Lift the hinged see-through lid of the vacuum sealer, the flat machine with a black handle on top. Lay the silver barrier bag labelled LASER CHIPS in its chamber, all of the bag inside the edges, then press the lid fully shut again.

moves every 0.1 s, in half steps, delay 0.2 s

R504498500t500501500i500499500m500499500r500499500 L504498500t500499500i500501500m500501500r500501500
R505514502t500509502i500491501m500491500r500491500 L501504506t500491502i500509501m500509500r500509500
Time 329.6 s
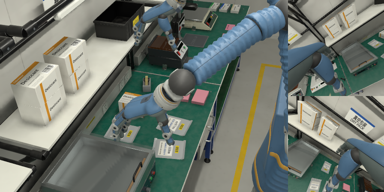C537 R503716629500600500407500536154t526483696i537667699m507668700r478668694e636651665 L490733490500600500593500464154t527517696i537333698m507332700r478331694e613631513

R508540502500498500500t500511502i500488501m500488500r500488500 L500514516t500489502i500513501m500512500r500512500
R510574506t500516501i500486501m500488500r500488500 L496530530t500484501i500514501m500512500r500512500
R512604509500496500500i500488500m500488500r500488500 L493546545t500488500i500512500m500512500r500512500
R514624513500496500500t500509500i500489500m500488500r500488500 L490558556t500490499i500511500m500512500r500512500e470510508
R518634511498494501500t500511500i500489500m500488500r500488500 L488566564t500489500i500511500m500512500r500512500e472502491
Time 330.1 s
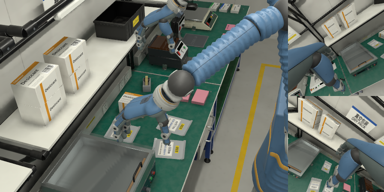C537 R504723630500600500406500535129t527498699i537652700m507655700r478655694e636652667 L490736493500600500593500464129t527502699i537349700m507345699r478345694e612632514

R519636510498494501500t500511500i500488500m500488500r500488500 L488568564t500488500i500511500m500512500r500512500e469496474
R518636508498494501500t500510500i500489500m500488500r500488500 L489568566t500488500i500511500m500512500r500512500e465494467
R518636508500494500500t500509500i500489500m500488500r500488500 L489568566t500490500i500511500m500512500r500512500e460500477
R517636509t500509500i500488500m500488500r500488500 L487568567t500490500i500512500m500512500r500512500e453504481
R517636509499494498500t500509500i500488500m500488500r500488500 L487570567t500490500i500512500m500512500r500512500e446502473
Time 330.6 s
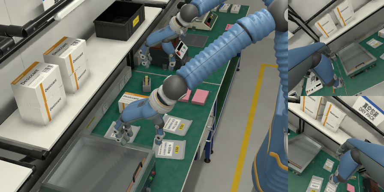C537 R507750632499600500405499532095t527513698i537633700m507635700r478635694e635658674 L487750506501600499593499464093t527485698i537367700m507365700r478365694e608633513

R517636509t500509500i500488500m500488500r500488500 L487572567t500491500i500512500m500512500r500512500e440504471
R517636509500494500500t500509500i500488500m500488500r500488500 L487570567t500491500i500512500m500512500r500512500
R518638508500494500500t500510500i500494500m500495500r500495500 L487570567t500491500i500506500m500512500r500511500
R519636510t500510500i500496500m500495500r500495500 L487570567t500490500i500506500m500505500r500505500
R518636511500496500500t500499500m500499500 L487570567t500501500i500502500m499500500r500504500e426522491
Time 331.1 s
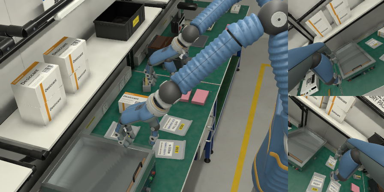C537 R509776634500600500404500529065t527526698i537616700m507618700r478618694e630666678 L484763518501600499593499464063t527472698i537384700m507382700r478382694e601633510

R518636511500496500500t500507498i500493499m500495499 L487570567t500494499i500508499m500502499e423524486
R517636509500494500500t500504500i500499500m500498500 L487570567t500497500i500502500m500502500e419526481
R517638509500494500500t500510499i500496499m500498500 L486570565t500495500e414530477
R516638507499494503500t501517497i500492498m500496499 L488572564t500498500i500499500e414536486
R517638509499496503500t500502500i500500499m500499500 L487574560t500488498i500506499m500504499e430550530
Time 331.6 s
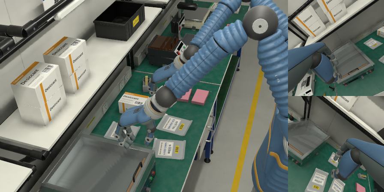C537 R512807637501600500403500524048t527536698i537610700m507612699r478613694e622678682 L480779533501600499593499464046t527462698i537392700m507389699r478390694e589637510

R517638509499496503500t500495501i500505501m500501500 L488576557t499499500i500499500m500501500e446564576
R517636509500496500500t499491502 L490580551e457574600
R515636510500494500500 L491584549e457580600
R514636508 L492590539m500499500e455582587
R511638508499496503500 L495594528e453584576
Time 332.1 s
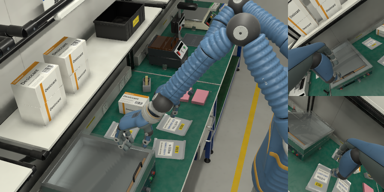C537 R515835639501600500402501521047t527539698i537611700m507612699r478613694e615697688 L477795545501600499593499464042t526459698i537391700m507391699r478390694e579645517

R509638504499496503500 L496596518502500503500e452584566
R506636503 L496594509e450582553
R505632502 L497588504e450576542
R503626501501498502500 L500580500e450568530
R502608499 L501564497e456558520
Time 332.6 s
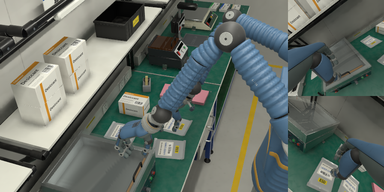C537 R517864641501600500402501518048t526538698i537611700m507612699r478613694e610719690 L476815551501600500593499464044t526460698i537390700m507390699r478390694e572660531

R499584498 L503548496e464546513
R499552498 L503530496e471534505
R500524500500500504500
hold
hold
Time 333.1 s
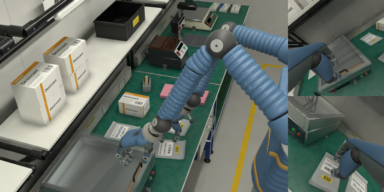C537 R517882641501600500401501516048t526538698i537611700m507612699r478613694e607736689 L476826551500600500593500464044t526460698i537390700m507390699r478390694e566669536

hold
L501500497
hold
hold
R503494496 L502496495
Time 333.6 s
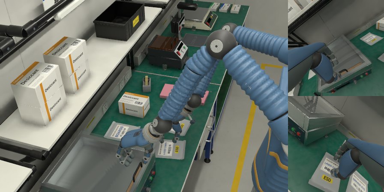C537 R517884641500600500401500516048t526538698i537611700m507612699r478613694e607738690 L476827551500600500593500464044t526460698i537390700m507390699r478390694e565670537

L503496494
R503494496
hold
hold
R502526499
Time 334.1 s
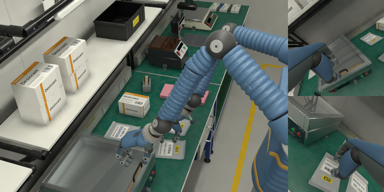C537 R517883641500600500401500516048t526538698i537611700m507612699r478613694e608738690 L476827551500600500593500464044t526460698i537390700m507390699r478390694e565670536

R500554500
R503574501e488566482
R503570501e490568483
R503556501501502502500e494560485
R502540499e495548487
R503528496
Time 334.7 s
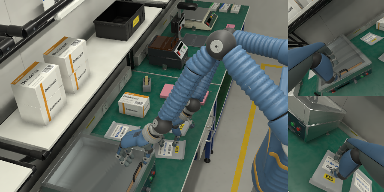C537 R517893641501600500401501516048t526538698i537611700m507612699r478613694e606745688 L476827551500600500593500464044t526460698i537390700m507390699r478390694e565670536

R501520497
hold
R502504499
hold
hold
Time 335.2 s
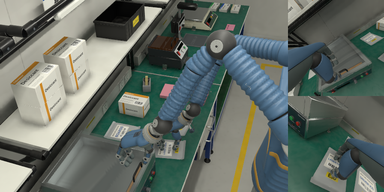C537 R516899641500600500401500517048t526538698i537611700m507612699r478613694e606751686 L476827551500600500593500464044t526460698i537390700m507390699r478390694e565670536

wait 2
R503506498t500506500i500495500m500496500r500495500 L503524496t500495500i500505500m500505500r500505500e470526496
R503508498 L503550496e457542497
Rt500506500i500495500m500496500r500495500 L503568496t500495500i500505500m500505500r500505500e448556497
Rt500506500i500495500m500496500r500495500 L501568497t500496500i500505500m500505500r500505500e451556498
Rt501501500i500495500m500496500r500495500 L501554497t500496500i500505500m500505500r500505500e460548497
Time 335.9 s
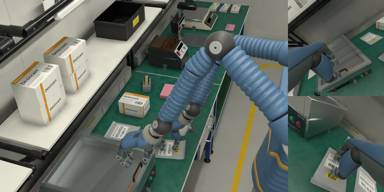C537 R516899641500600500401500517042t526540698i537608700m507609699r478609694e606751686 L476830551500600500593500464037t526457698i537394700m507394699r478393694e563672536

Ri500495500m500496500r500495500 L501538497t500496500i500505500m500505500r500505500e466538496
Ri500495500m500496500r500495500 L503524496t500496500i500505500m500505500r500505500e474526494
Ri500495500m500496500r500495500 L503514498t500496500i500505500m500505500r500505500e476518490
Ri500495500m500496500r500495500 Lt500496500i500506500m500505500r500505500
Ri500494500m500496500r500495500 Lt500496500i500506500m500505500r500505500
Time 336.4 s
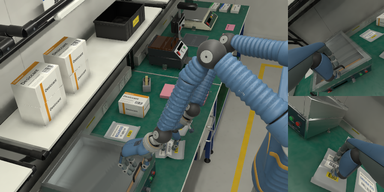C537 R516899641500600500401500517035t526541698i537602700m507603699r478602694e606751686 L476841551500600500593500464024t526451698i537401700m507401699r478401694e557679536

Ri500494500m500496500r500495500 Lt500496500i500506500m500505500r500505500
Ri500494500m500496501r500495500 Lt500496500i500506500m500505500r500505500
Ri500494500m500496501r500495500 Lt500496500i500506500m500505500r500505500
Ri500494500m500495500r500495500 Lt500496500i500506500m500505500r500505500
Ri500494500m500494500r500495500 Lt500495500m500505500r500505500
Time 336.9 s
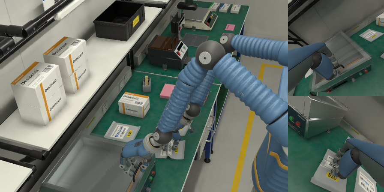C537 R516899641500600500401500517028t526541698i537593700m507597699r478594694e606751686 L476842551500600500593500464009t527445698i537410700m507409700r478409694e556680536

Ri500493500m500495500r500495500 Lt500495500r500501500
Ri500493500m500495500r500495500 L503498496t500498500
Ri500493499m500495500r500495500 Lt501489496i500508497m500502498r500503499
Rm500495500r500495500 L501496497t502478492i499515494m500505497r500504498
R506506499m500495500 L501492497t503469487i499520491m501508495r500506498e486502483
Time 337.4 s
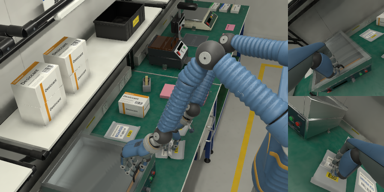C537 R516899641500600500401500517020t526541698i537585701m507589700r478587694e606751686 L476842551500600500593500464000t527440698i537415700m507415700r478413694e556680535

R506494499m500495500 L499478498t503471488i499519492m501507497e485488469
R506476499t501511498i500497499m500500499 L497460499501500502500i499519492r501505498e487474459
R506450499t501518497i500494498m500499499 L494436501r501506498e496460456
R503420498t501522496i500491497m500497498 L489412501502500503500t503471489m500506497r501505498e507446455
R505394497 L482384505e517430449
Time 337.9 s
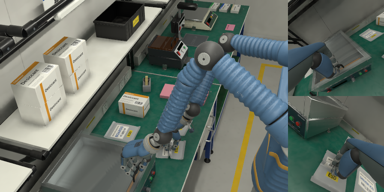C537 R516899641500600500401500517010t527544698i537579699m507581699r478581694e606751687 L476842551500600500593500464000t527436697i537417700m508418698r478414694e555678533

R505378497t501511497m500496499 L479374507502500503500e519428444
R499374498t500499502i500504501m500501502 L471374509i500519492m500504498r500503499e515432437
R497404499t500501502i500507501m500506502r500504500 L474392507501500502500e510450449
R497444499i500507501 L482426505e500474463
R502480499t500506500i500507501r500503500 Lr501504498e491496480
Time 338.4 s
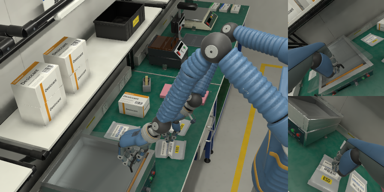C537 R517882641498600500401498517000t527558696i537576699m507578697r478581694e609736691 L474826552498600501593502464000t527435697i536418699m507421697r478416693e560665525

Rt500507500i500506501 Li498520492
Rt500507500i500506501
Rt500505499i500505500
Rt501505498i500503500m500499500 L503488496500500500500t503472488m501504498
hold
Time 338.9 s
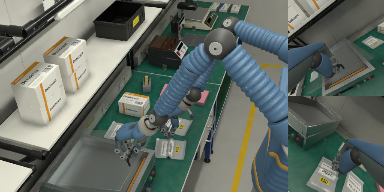C537 R516873641500600500401500517000t526559699i537579699m507584699r478585694e609730691 L471817553498600501593502464000t527435697i537418700m507421697r478416693e562660521

Rt500503499
Ri500498499
hold
Rt501501500i500499499m500501500r500501500 L501486497
R503500496t500493501i500508501m499509501r499509501 L497476499499500503500
R503504496t500480501i500518501m500520501r500514500 L490462503
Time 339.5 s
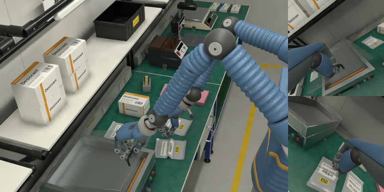C537 R516873641500600500401500517000t526564697i537584700m507583699r478585694e609729691 L471817553499600501593502464000t527434696i536417700m508421697r478416693e561660520

R505510497t500475500i500522500m500527501r500520500 L482440505500500504500
R505516497i500518500m500519500r501513499 L474422507
R505522497i500512499m500510499r500513500 L466404512500498504500t504472489
R507526496r500508500 L456390515
R507530496 L446384519500500504500
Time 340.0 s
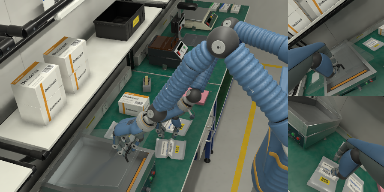C537 R516875641500600500401500517044t526539698i537608700m507610700r478605694e609731691 L468809554497600501593503464000t527435696i536417700m508421697r478416693e563657518

R507532496 L439378522
R509538495 L433378524502500503500
R507540496 L428380527503500505500r500503499
R507542496e492546490 L423384527m500504498
R508544498e491548489 L420388529503500505500t504471488
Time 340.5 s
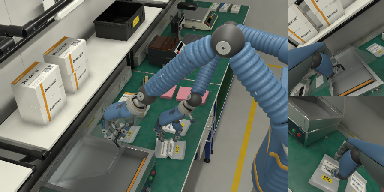C537 R517881641500600500401500517048t526538698i537612699m507612699r478612694e608736690 L459791557496600501593504464000t527435697i536418700m508421697r478416693e565650507

R506546499e494552490 L420396529503500505500r500503499
R504548500 L426406528503500505500
R503546498 L435422523
R503544498 L444436520501500506500r501504498
R503540498 L458448514
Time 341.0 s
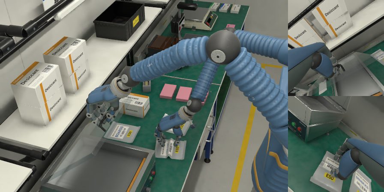C537 R518892641500600500401500517048t526538698i537612699m507612699r478612694e607744689 L442770564494600502593506464000t526435697i536418700m508422697r478417694e560651499

R503534498 L471460509
R502524499 L484472504503500505500
R503518496 L494480501
hold
hold
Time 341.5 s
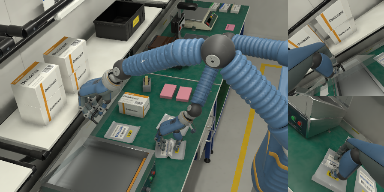C537 R518899640500600500401500517048t526537698i537611699m507612699r478612694e606751687 L435764567493600503593508464000t526435697i536418700m508422697r478417693e556654497

hold
Rt501501501i500501501
R504508500
Rt501506500i500497500m500496500r500495500
Rt501507500i500495500
Rt501502499m500496500r500495500
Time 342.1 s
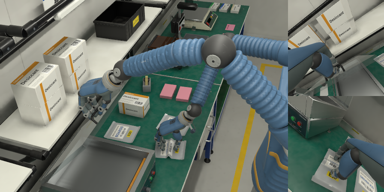C537 R518899640500600500401500517048t526537698i537610700m507612699r478612694e606751687 L434764567492600503593509464000t526435697i536418700m508422697r478417693e556654497

Ri500496500m500496500r500494500
Ri500496500m500496500 Lr500503499
Ri500496500m500496500r500494500
Rt500500501i500496500m500496500r500494500
Ri500496500m500496500r500494500 Lr501504498
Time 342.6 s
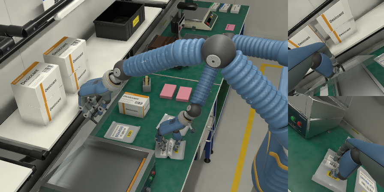C537 R517900640500600500401500517041t526538697i537605699m507605699r478604694e606751686 L434763567492600503593509464000t526435697i536418700m508422697r478417693e556654497

Ri500496500m500496500r500494500
Ri500496500m500496500r500494500
Ri500496500m500496500r500494500
Ri500496500m500496500r500494500
Ri501496500m500495500r500494500
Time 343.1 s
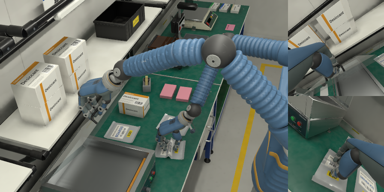C537 R517900640500600500401500517033t526539698i536598699m507599699r478593694e606751686 L434763567492600503593509464000t526435697i536418700m508422697r478418694e556654498

Ri501496500m500495500r500494500
Ri500496500m500495500r500494500
Ri500496500m500495500r500494500
Ri500496500m500495500
Ri500496500m500495500
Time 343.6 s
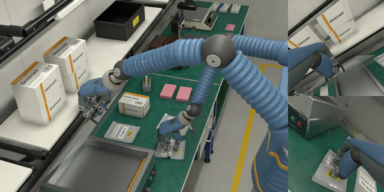C537 R517900640500600500401500517027t526539698i537592699m507592699r478585694e606751686 L434763567492600503593509464000t526435697i536418700m508422697r478418694e556654497

Ri500497500m500495500
Ri500497500m500495500
Ri500497501m500495500
Ri500497501m500495500
Ri500496500
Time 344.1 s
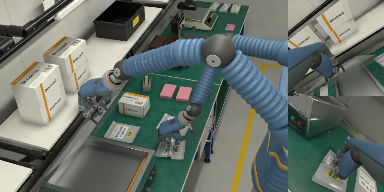C537 R517900640500600500401500517019t526540698i537585699m507584699r478581694e606751686 L434763567492600503593509464000t526435697i536418700m508422697r478418694e556654497

Rt501514498i500497498m500499499
Rt502523496i500493497m500497498
Rt503531493i499490496m500495497
Rt502524494i499490496m500495498
Rt502522494i499489496m501495498
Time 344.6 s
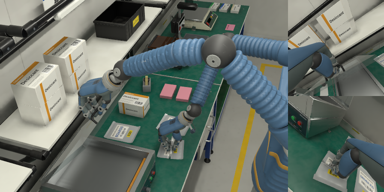C537 R518900640501600500401501517006t526548697i537579698m507580698r478581694e606751686 L434763567492600503593509464000t526435697i536418700m508422697r478417694e556654497

Rt502522494i500488496
Ri500487496
R504502500i499486495m500495498
R506490499t503522494
R506470499e499484503
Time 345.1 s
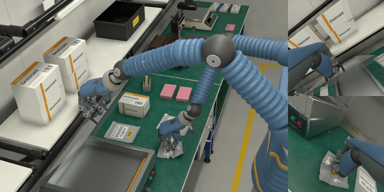C537 R518900640500600500401500517000t525553697i538579700m508578698r478581694e606751686 L434763567492600503593509464000t526435697i536418700m508422697r478418694e556654497

R504442500e498464505
R502412499t504522494e501440511 Lr500503499
R503388496e502418512
R502374499
R499366498t504522493 Lr500504498
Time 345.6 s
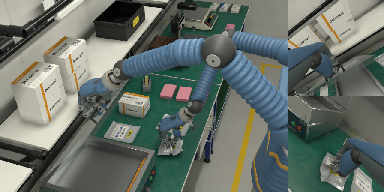C537 R518893640499600500401499517000t524554697i537580700m507579699r478581694e608746689 L434763567492600503593509464000t526435697i536418700m508422697r478418694e556653497

R494362497500498500500
R486360496498498501500e506398499
R479364496497498504500
R470366496497498506500
R461368496496498509500
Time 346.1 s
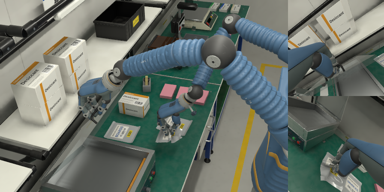C537 R516867640497600500401497517000t524554697i537580700m507579699r478581694e611726692 L434763567492600503593509464000t526435697i536418700m508422697r477418694e556654497

R454370496495500512500e510434492
R449374494493498513500t505522493e510444492
R450384493493498513500e510452494
R453396494495498512500e504460491
R463416495497500511500
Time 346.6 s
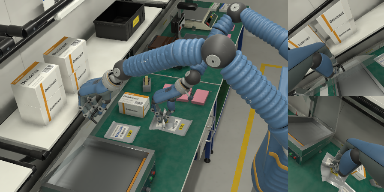C537 R507839640489599496402490516000t522556697i537580700m507580700r478581694e616711694 L434763567492600503593509464000t526435697i536418700m508422697r477418694e556653497

R475438496498500508500
hold
hold
hold
R502496499
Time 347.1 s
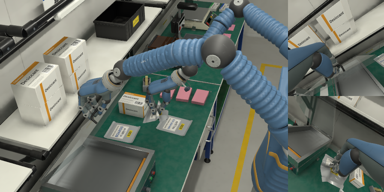C537 R500826639484598494402485516000t522556697i537579700m507580700r478581694e619703693 L434763567492600503593509464000t526435697i536418700m508422697r477418694e556653497

hold
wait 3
R505498497
hold
hold
hold
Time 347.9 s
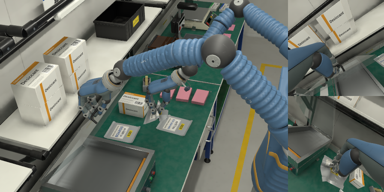C537 R500825639483598494402484516000t522556697i537580700m507580700r478581694e619704693 L434763567492600503593509464000t526435697i536418700m508422697r477418694e556653497

hold
hold
hold
hold
hold
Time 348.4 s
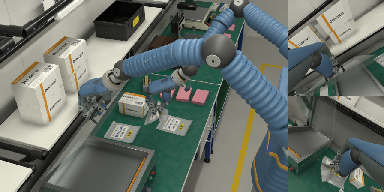C537 R500826639483598494402484516000t522556696i537580700m507581700r478581694e619704694 L434763567492600503593509464000t526435697i536418700m508422697r477418694e556653497

hold
R500496496
R488496479501500502500
R473496456499500503500
R451496424
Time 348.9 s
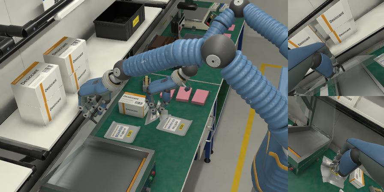C537 R500826639483598494402484516000t522557696i537580700m507581700r478581694e619704693 L434763567492600503593509464000t526435697i536418700m508422697r477418694e556653497

R434496402498500505500e412524432 Lr501504498
R423494387e406526422 Lt504472488
R421494384499500507500e406534417
R422492381498500508500e410534413
R420492382e412538407
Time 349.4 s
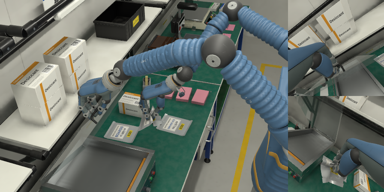C537 R490826625482598493403483516000t522557696i537580700m507581700r478581694e607705684 L434763567492600503593509464000t526435697i536418700m508422697r478418694e556653497

R420494382498500508500
R420494382498498508500
R420492382499498510500
R420492382499500510500e431548397
R419490383497500511500
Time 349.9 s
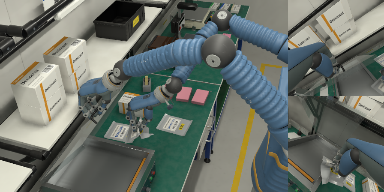C537 R474825604480598492403481516000t522557696i537580700m507581700r478581694e591709666 L434763567491600503593509464000t526435696i536418700m508422697r478418694e557653497

R419494383497500511500
R417504388497500511500
R414514395495500512500 Lt503472489
R412540416494498515500e457604398
R411564440491498517500e466632414
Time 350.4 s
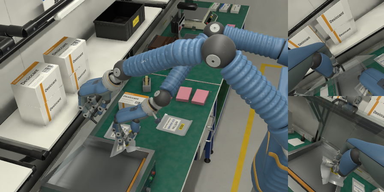C537 R455825579476597491404477515000t522557696i537580700m507581700r478581694e579715645 L434763567491600503593509464000t526435696i536418700m508422697r478418694e557653498

R416588464490498519500e475654422
R420600483488498520500e486666425
R431606495489498518500e496666422
R444608502493498516500e505664415
R461598504495500512500
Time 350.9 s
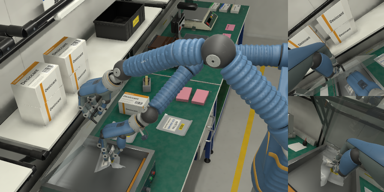C537 R436838565470594486405472514000t522557696i537580700m507581700r478581694e572736627 L434763567491600504593509464000t526435697i536418700m508422697r478418694e557653498

R474586507
R487566510
R496548509
R502526508
R507510508500502504500
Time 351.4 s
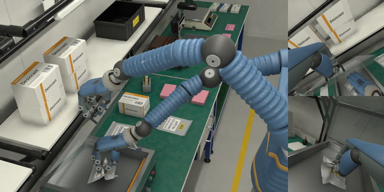C537 R427858565466592481406469514000t523556696i537580700m507581700r478581694e573759613 L434763567491600504593509464000t526435697i536418700m508422697r478418694e557653498

R512500505
hold
hold
R518494504
hold
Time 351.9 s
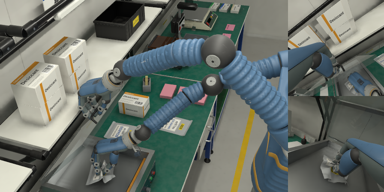C537 R425862565464592481407467515000t523556697i537580700m507580700r478581694e574764608 L434763567492600504593509464000t526435697i536418700m508422697r478418694e557653498

Rt505518494i499488495m501495497r500502500
Rt504504498i500504499m500509499r499512501
Rt503485501i500526501m500524501r499529501
Rt503475502i500529500m500532502r500534500
Rt501475502i500530500m500522500
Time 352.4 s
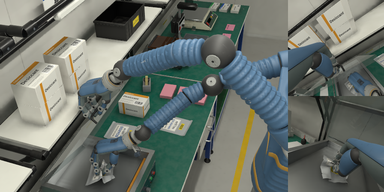C537 R425862565464592482407466515000t524557696i537582700m507583699r478584694e574765608 L434763567492600504593509464000t526435697i536418700m508422697r478418694e557653498

Rt500487501m500515499r501511499
Rm500507499
hold
hold
hold
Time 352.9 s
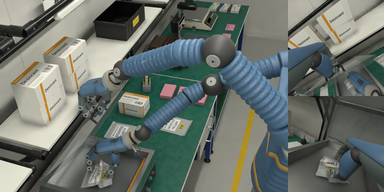C537 R424862565464591482407466515059t526533698i537617700m507617700r478618694e574765608 L434763567492600504593509464000t526435697i536418700m508422697r478418694e557653498

R521492504t500498500
R524484507
R528470509
R533452514t500500499
R540436514500500500500t500501500
R545424516
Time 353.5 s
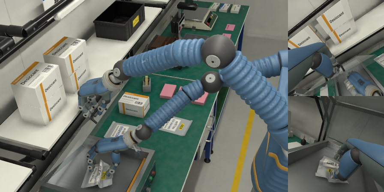C537 R425860566463591482407466515061t526531698i537618700m507618700r478618694e574762612 L434763567492600504593509464000t526435697i536418700m508422697r478418694e557653498

R546420518
R544430517
R536448514
R524472510500498496500
hold
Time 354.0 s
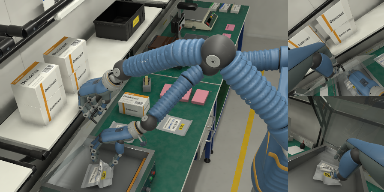C537 R432845568461591482408464516060t526532698i537618700m507618700r478618694e573748628 L434763567492600504593509464000t526435697i536418700m508422697r478418694e557653497

R509496504
hold
hold
hold
hold
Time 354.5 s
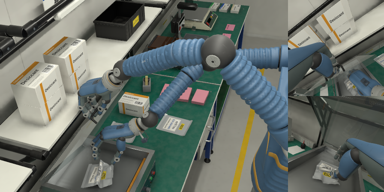C537 R434843569463591482407465515060t526532698i537618700m507618700r478618694e573743631 L434763567492600504593509464000t526435697i536418700m508422697r478418694e557653497

R508498502
R509498504
hold
hold
hold
hold
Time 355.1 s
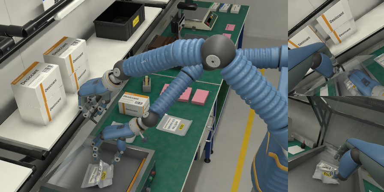C537 R434843569463591482407465515060t526532698i537618700m507618700r478618694e573743632 L434763567492600504593509464000t526435697i536418700m508422697r478418694e557653497

R524486510501500497500 Lt503474490i500519493
R543474520504502495500 Lt502479492i500516494m500502499r501503499
R571458536507502492500 Lt501482494i499514495m500501500
R594452549509504488500e517422559 Lt501484494i498513495r500502499
R608450566510504485500 Lt500486495i499512496m500501500
R614456576511504482500
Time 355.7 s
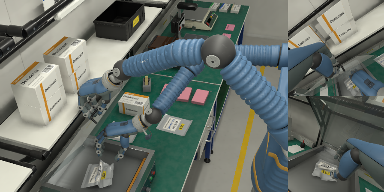C537 R439840571464592483407466515060t526532698i537618700m507618700r478618694e574738637 L434763567492600504593509464000t527435697i537418700m507421697r478418694e557653497

R613466588511504482500 Lt500487496i500511496m500499500
R609476597511504482500e537430566 Lt500487496
R602486605509506483500e543442570 Lt500488496
R596492611507506484500e546454570
R592496616508506486500e548460569 Lm500501500
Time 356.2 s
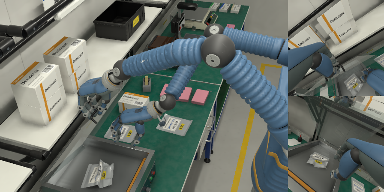C537 R461831588470595491406472517060t526532698i537618700m507618700r478618694e581720654 L434763567492600504593509464000t527436697i538417700m507420698r478417694e557653498

R591498618508508486500e549466567
R590498619508508489500
R590500619508508489500 L508492498i499510497
R589500618508508489500 L519504494
R589500618508508489500e556474556 L534518488497500499500
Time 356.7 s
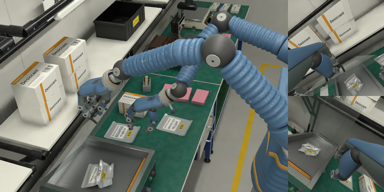C537 R479830612475597497405477521060t526532698i537618700m507618700r478618694e593712670 L434763567492600503593509464000t527436697i538417700m507421698r478417694e557653497

R586500612508508489500e558476555 L558542477r501502499
R582500606508506489500e554480548 L577562471498500497500
R569498587507506492500e543486536 L591580465498500497500
R553500567 L594594463497500495500
R534500541 L596606463
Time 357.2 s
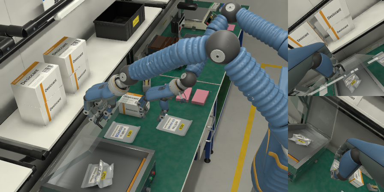C537 R494830632480598502405480524060t526532698i537618700m507618700r478618694e607706685 L440768565492600503593509464000t527436697i538416701m507421698r478417694e560650499

R519500522504502495500 L592612464494500494500
L586618466
L582624466495500491500
L576628469
L569632471
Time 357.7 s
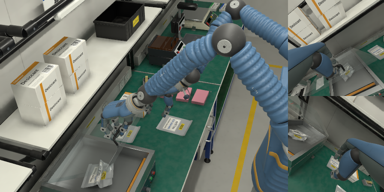C537 R501830641482598504405482526060t526532698i537618700m507618700r478618694e613704689 L457788558493600503593508464000t526436697i538417701m507421698r478418694e566650508

L562632475495502491500
L552628478e456584566
L542620481e454588562
L535610485494500494500e459588557
L527596487
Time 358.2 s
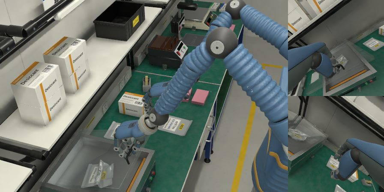C537 R501830642483598505405482526060t526532698i537618700m507618700r478618694e612704688 L470814553496600502593505464000t526435697i538417701m507421698r478418693e563659521

L522582490495500496500
L516568491t501489497r499500500
L512554493
L510544494
L508536493t502488496r501501500e470544503
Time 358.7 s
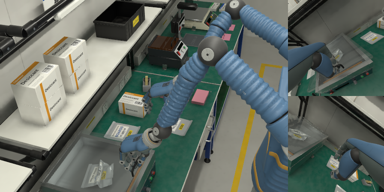C537 R501831642483598505405482526060t526532698i537618700m507618700r478618694e612704688 L475836551499600500593501464000t526436697i538418701m507421698r478418693e558673531

L508534493499500498500e469540497
L508534493e468542495
L506536494e469544499
L506540494e472548504
L506540494e473546506
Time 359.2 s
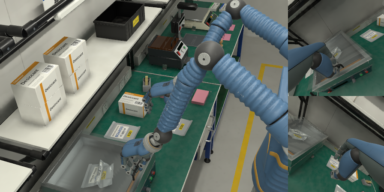C537 R502830642483598505405482526060t526532698i537618700m507618700r478618694e612704688 L475841551499600500593501464000t526436697i538418701m507421698r479419693e554678532

L506536494e473544501
Le478536501
hold
hold
hold
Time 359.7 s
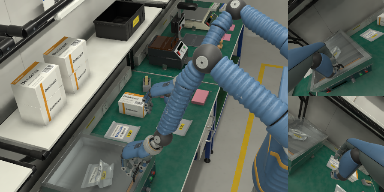C537 R502830642483598505405482526060t526532698i537618700m507618700r478618694e612704688 L476844551499600501594501465000t526436697i538418701m507421698r479419693e552680531

hold
hold
R497496495
R494496494
hold
hold
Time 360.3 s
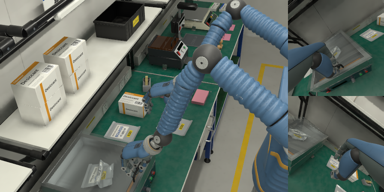C537 R501830642483598505405482526060t526532698i537618700m507618700r478618694e612704688 L475844551500600501594501465000t526436697i538418700m507421698r479419693e551680530

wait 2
L506518494t501494498i499505498
L504504495t500499500i500501500
L504496495t500501500i500499500m500498500r500498500
L506492494t500503500i500497500m500497500r500497500
L506490494t500503500i500492502m500495500r500495500
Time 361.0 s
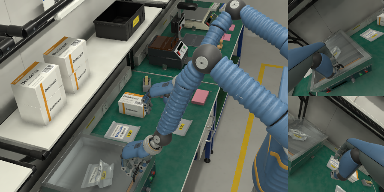C537 R500831641483598505405482526060t526532698i537618700m507618700r478618694e611704687 L475844551500600500594500465000t526437697i538418700m507421698r479419693e551680531

L506484494t500507500i500489500m500489500r500489500
L508470493t500518501i500477499m500484501r500481500
L506454494t500524501i500474496m500477502r500476500
L510430490i499479499m500483501
L517410481t500508500m500485501r499488500
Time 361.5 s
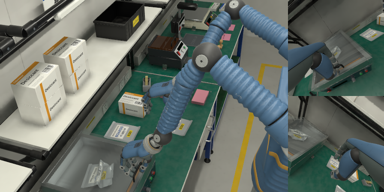C537 R500830641483598505405482526060t526532698i537618700m507618700r478618694e612704688 L476843550500600500593500464012t526446697i538408701m507409698r479407693e553678531

L530398467
L543396453
L553402443
L558410436
L558422436
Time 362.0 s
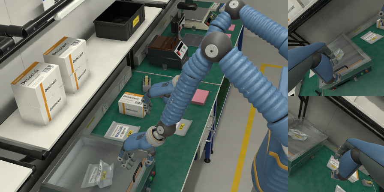C537 R500830641483598505405482526060t526532698i537618700m507618700r478618694e612703688 L480826546499600500593501465051t526464698i537387700m507387700r478387693e561664524

L555432439
L545448450
L536460462
L523476476
hold
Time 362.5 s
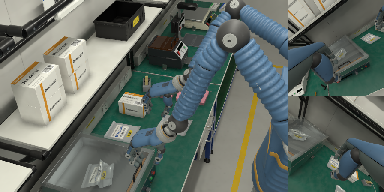C537 R501830641483598505405482526060t526532698i537618700m507618700r478618694e612704688 L490811534498600500593502464051t526464698i537387700m507387700r478386693e571648513

hold
hold
hold
hold
hold
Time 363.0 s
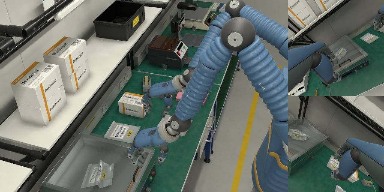C537 R500830641483598505405482526060t526532698i537618700m507618700r478618694e611704688 L493808532500600500593500464051t526464698i537387700m507387700r478386693e572645508

hold
L503496498
hold
hold
hold
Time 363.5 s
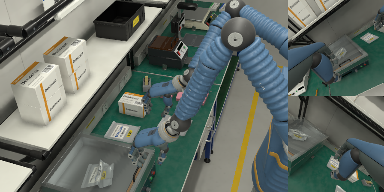C537 R500830641483598505405482526060t526532698i537618700m507618700r478618694e612704688 L493808532500600500593500464051t526464698i537387700m507387700r478386693e572645508

hold
hold
hold
hold
hold
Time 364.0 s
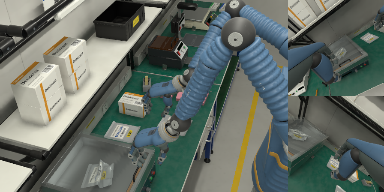C537 R500830641483598505405482526060t526532698i537618700m507618700r478618694e612704688 L493808532500600500593500464051t526464698i537387700m507387700r478386693e573645508

done
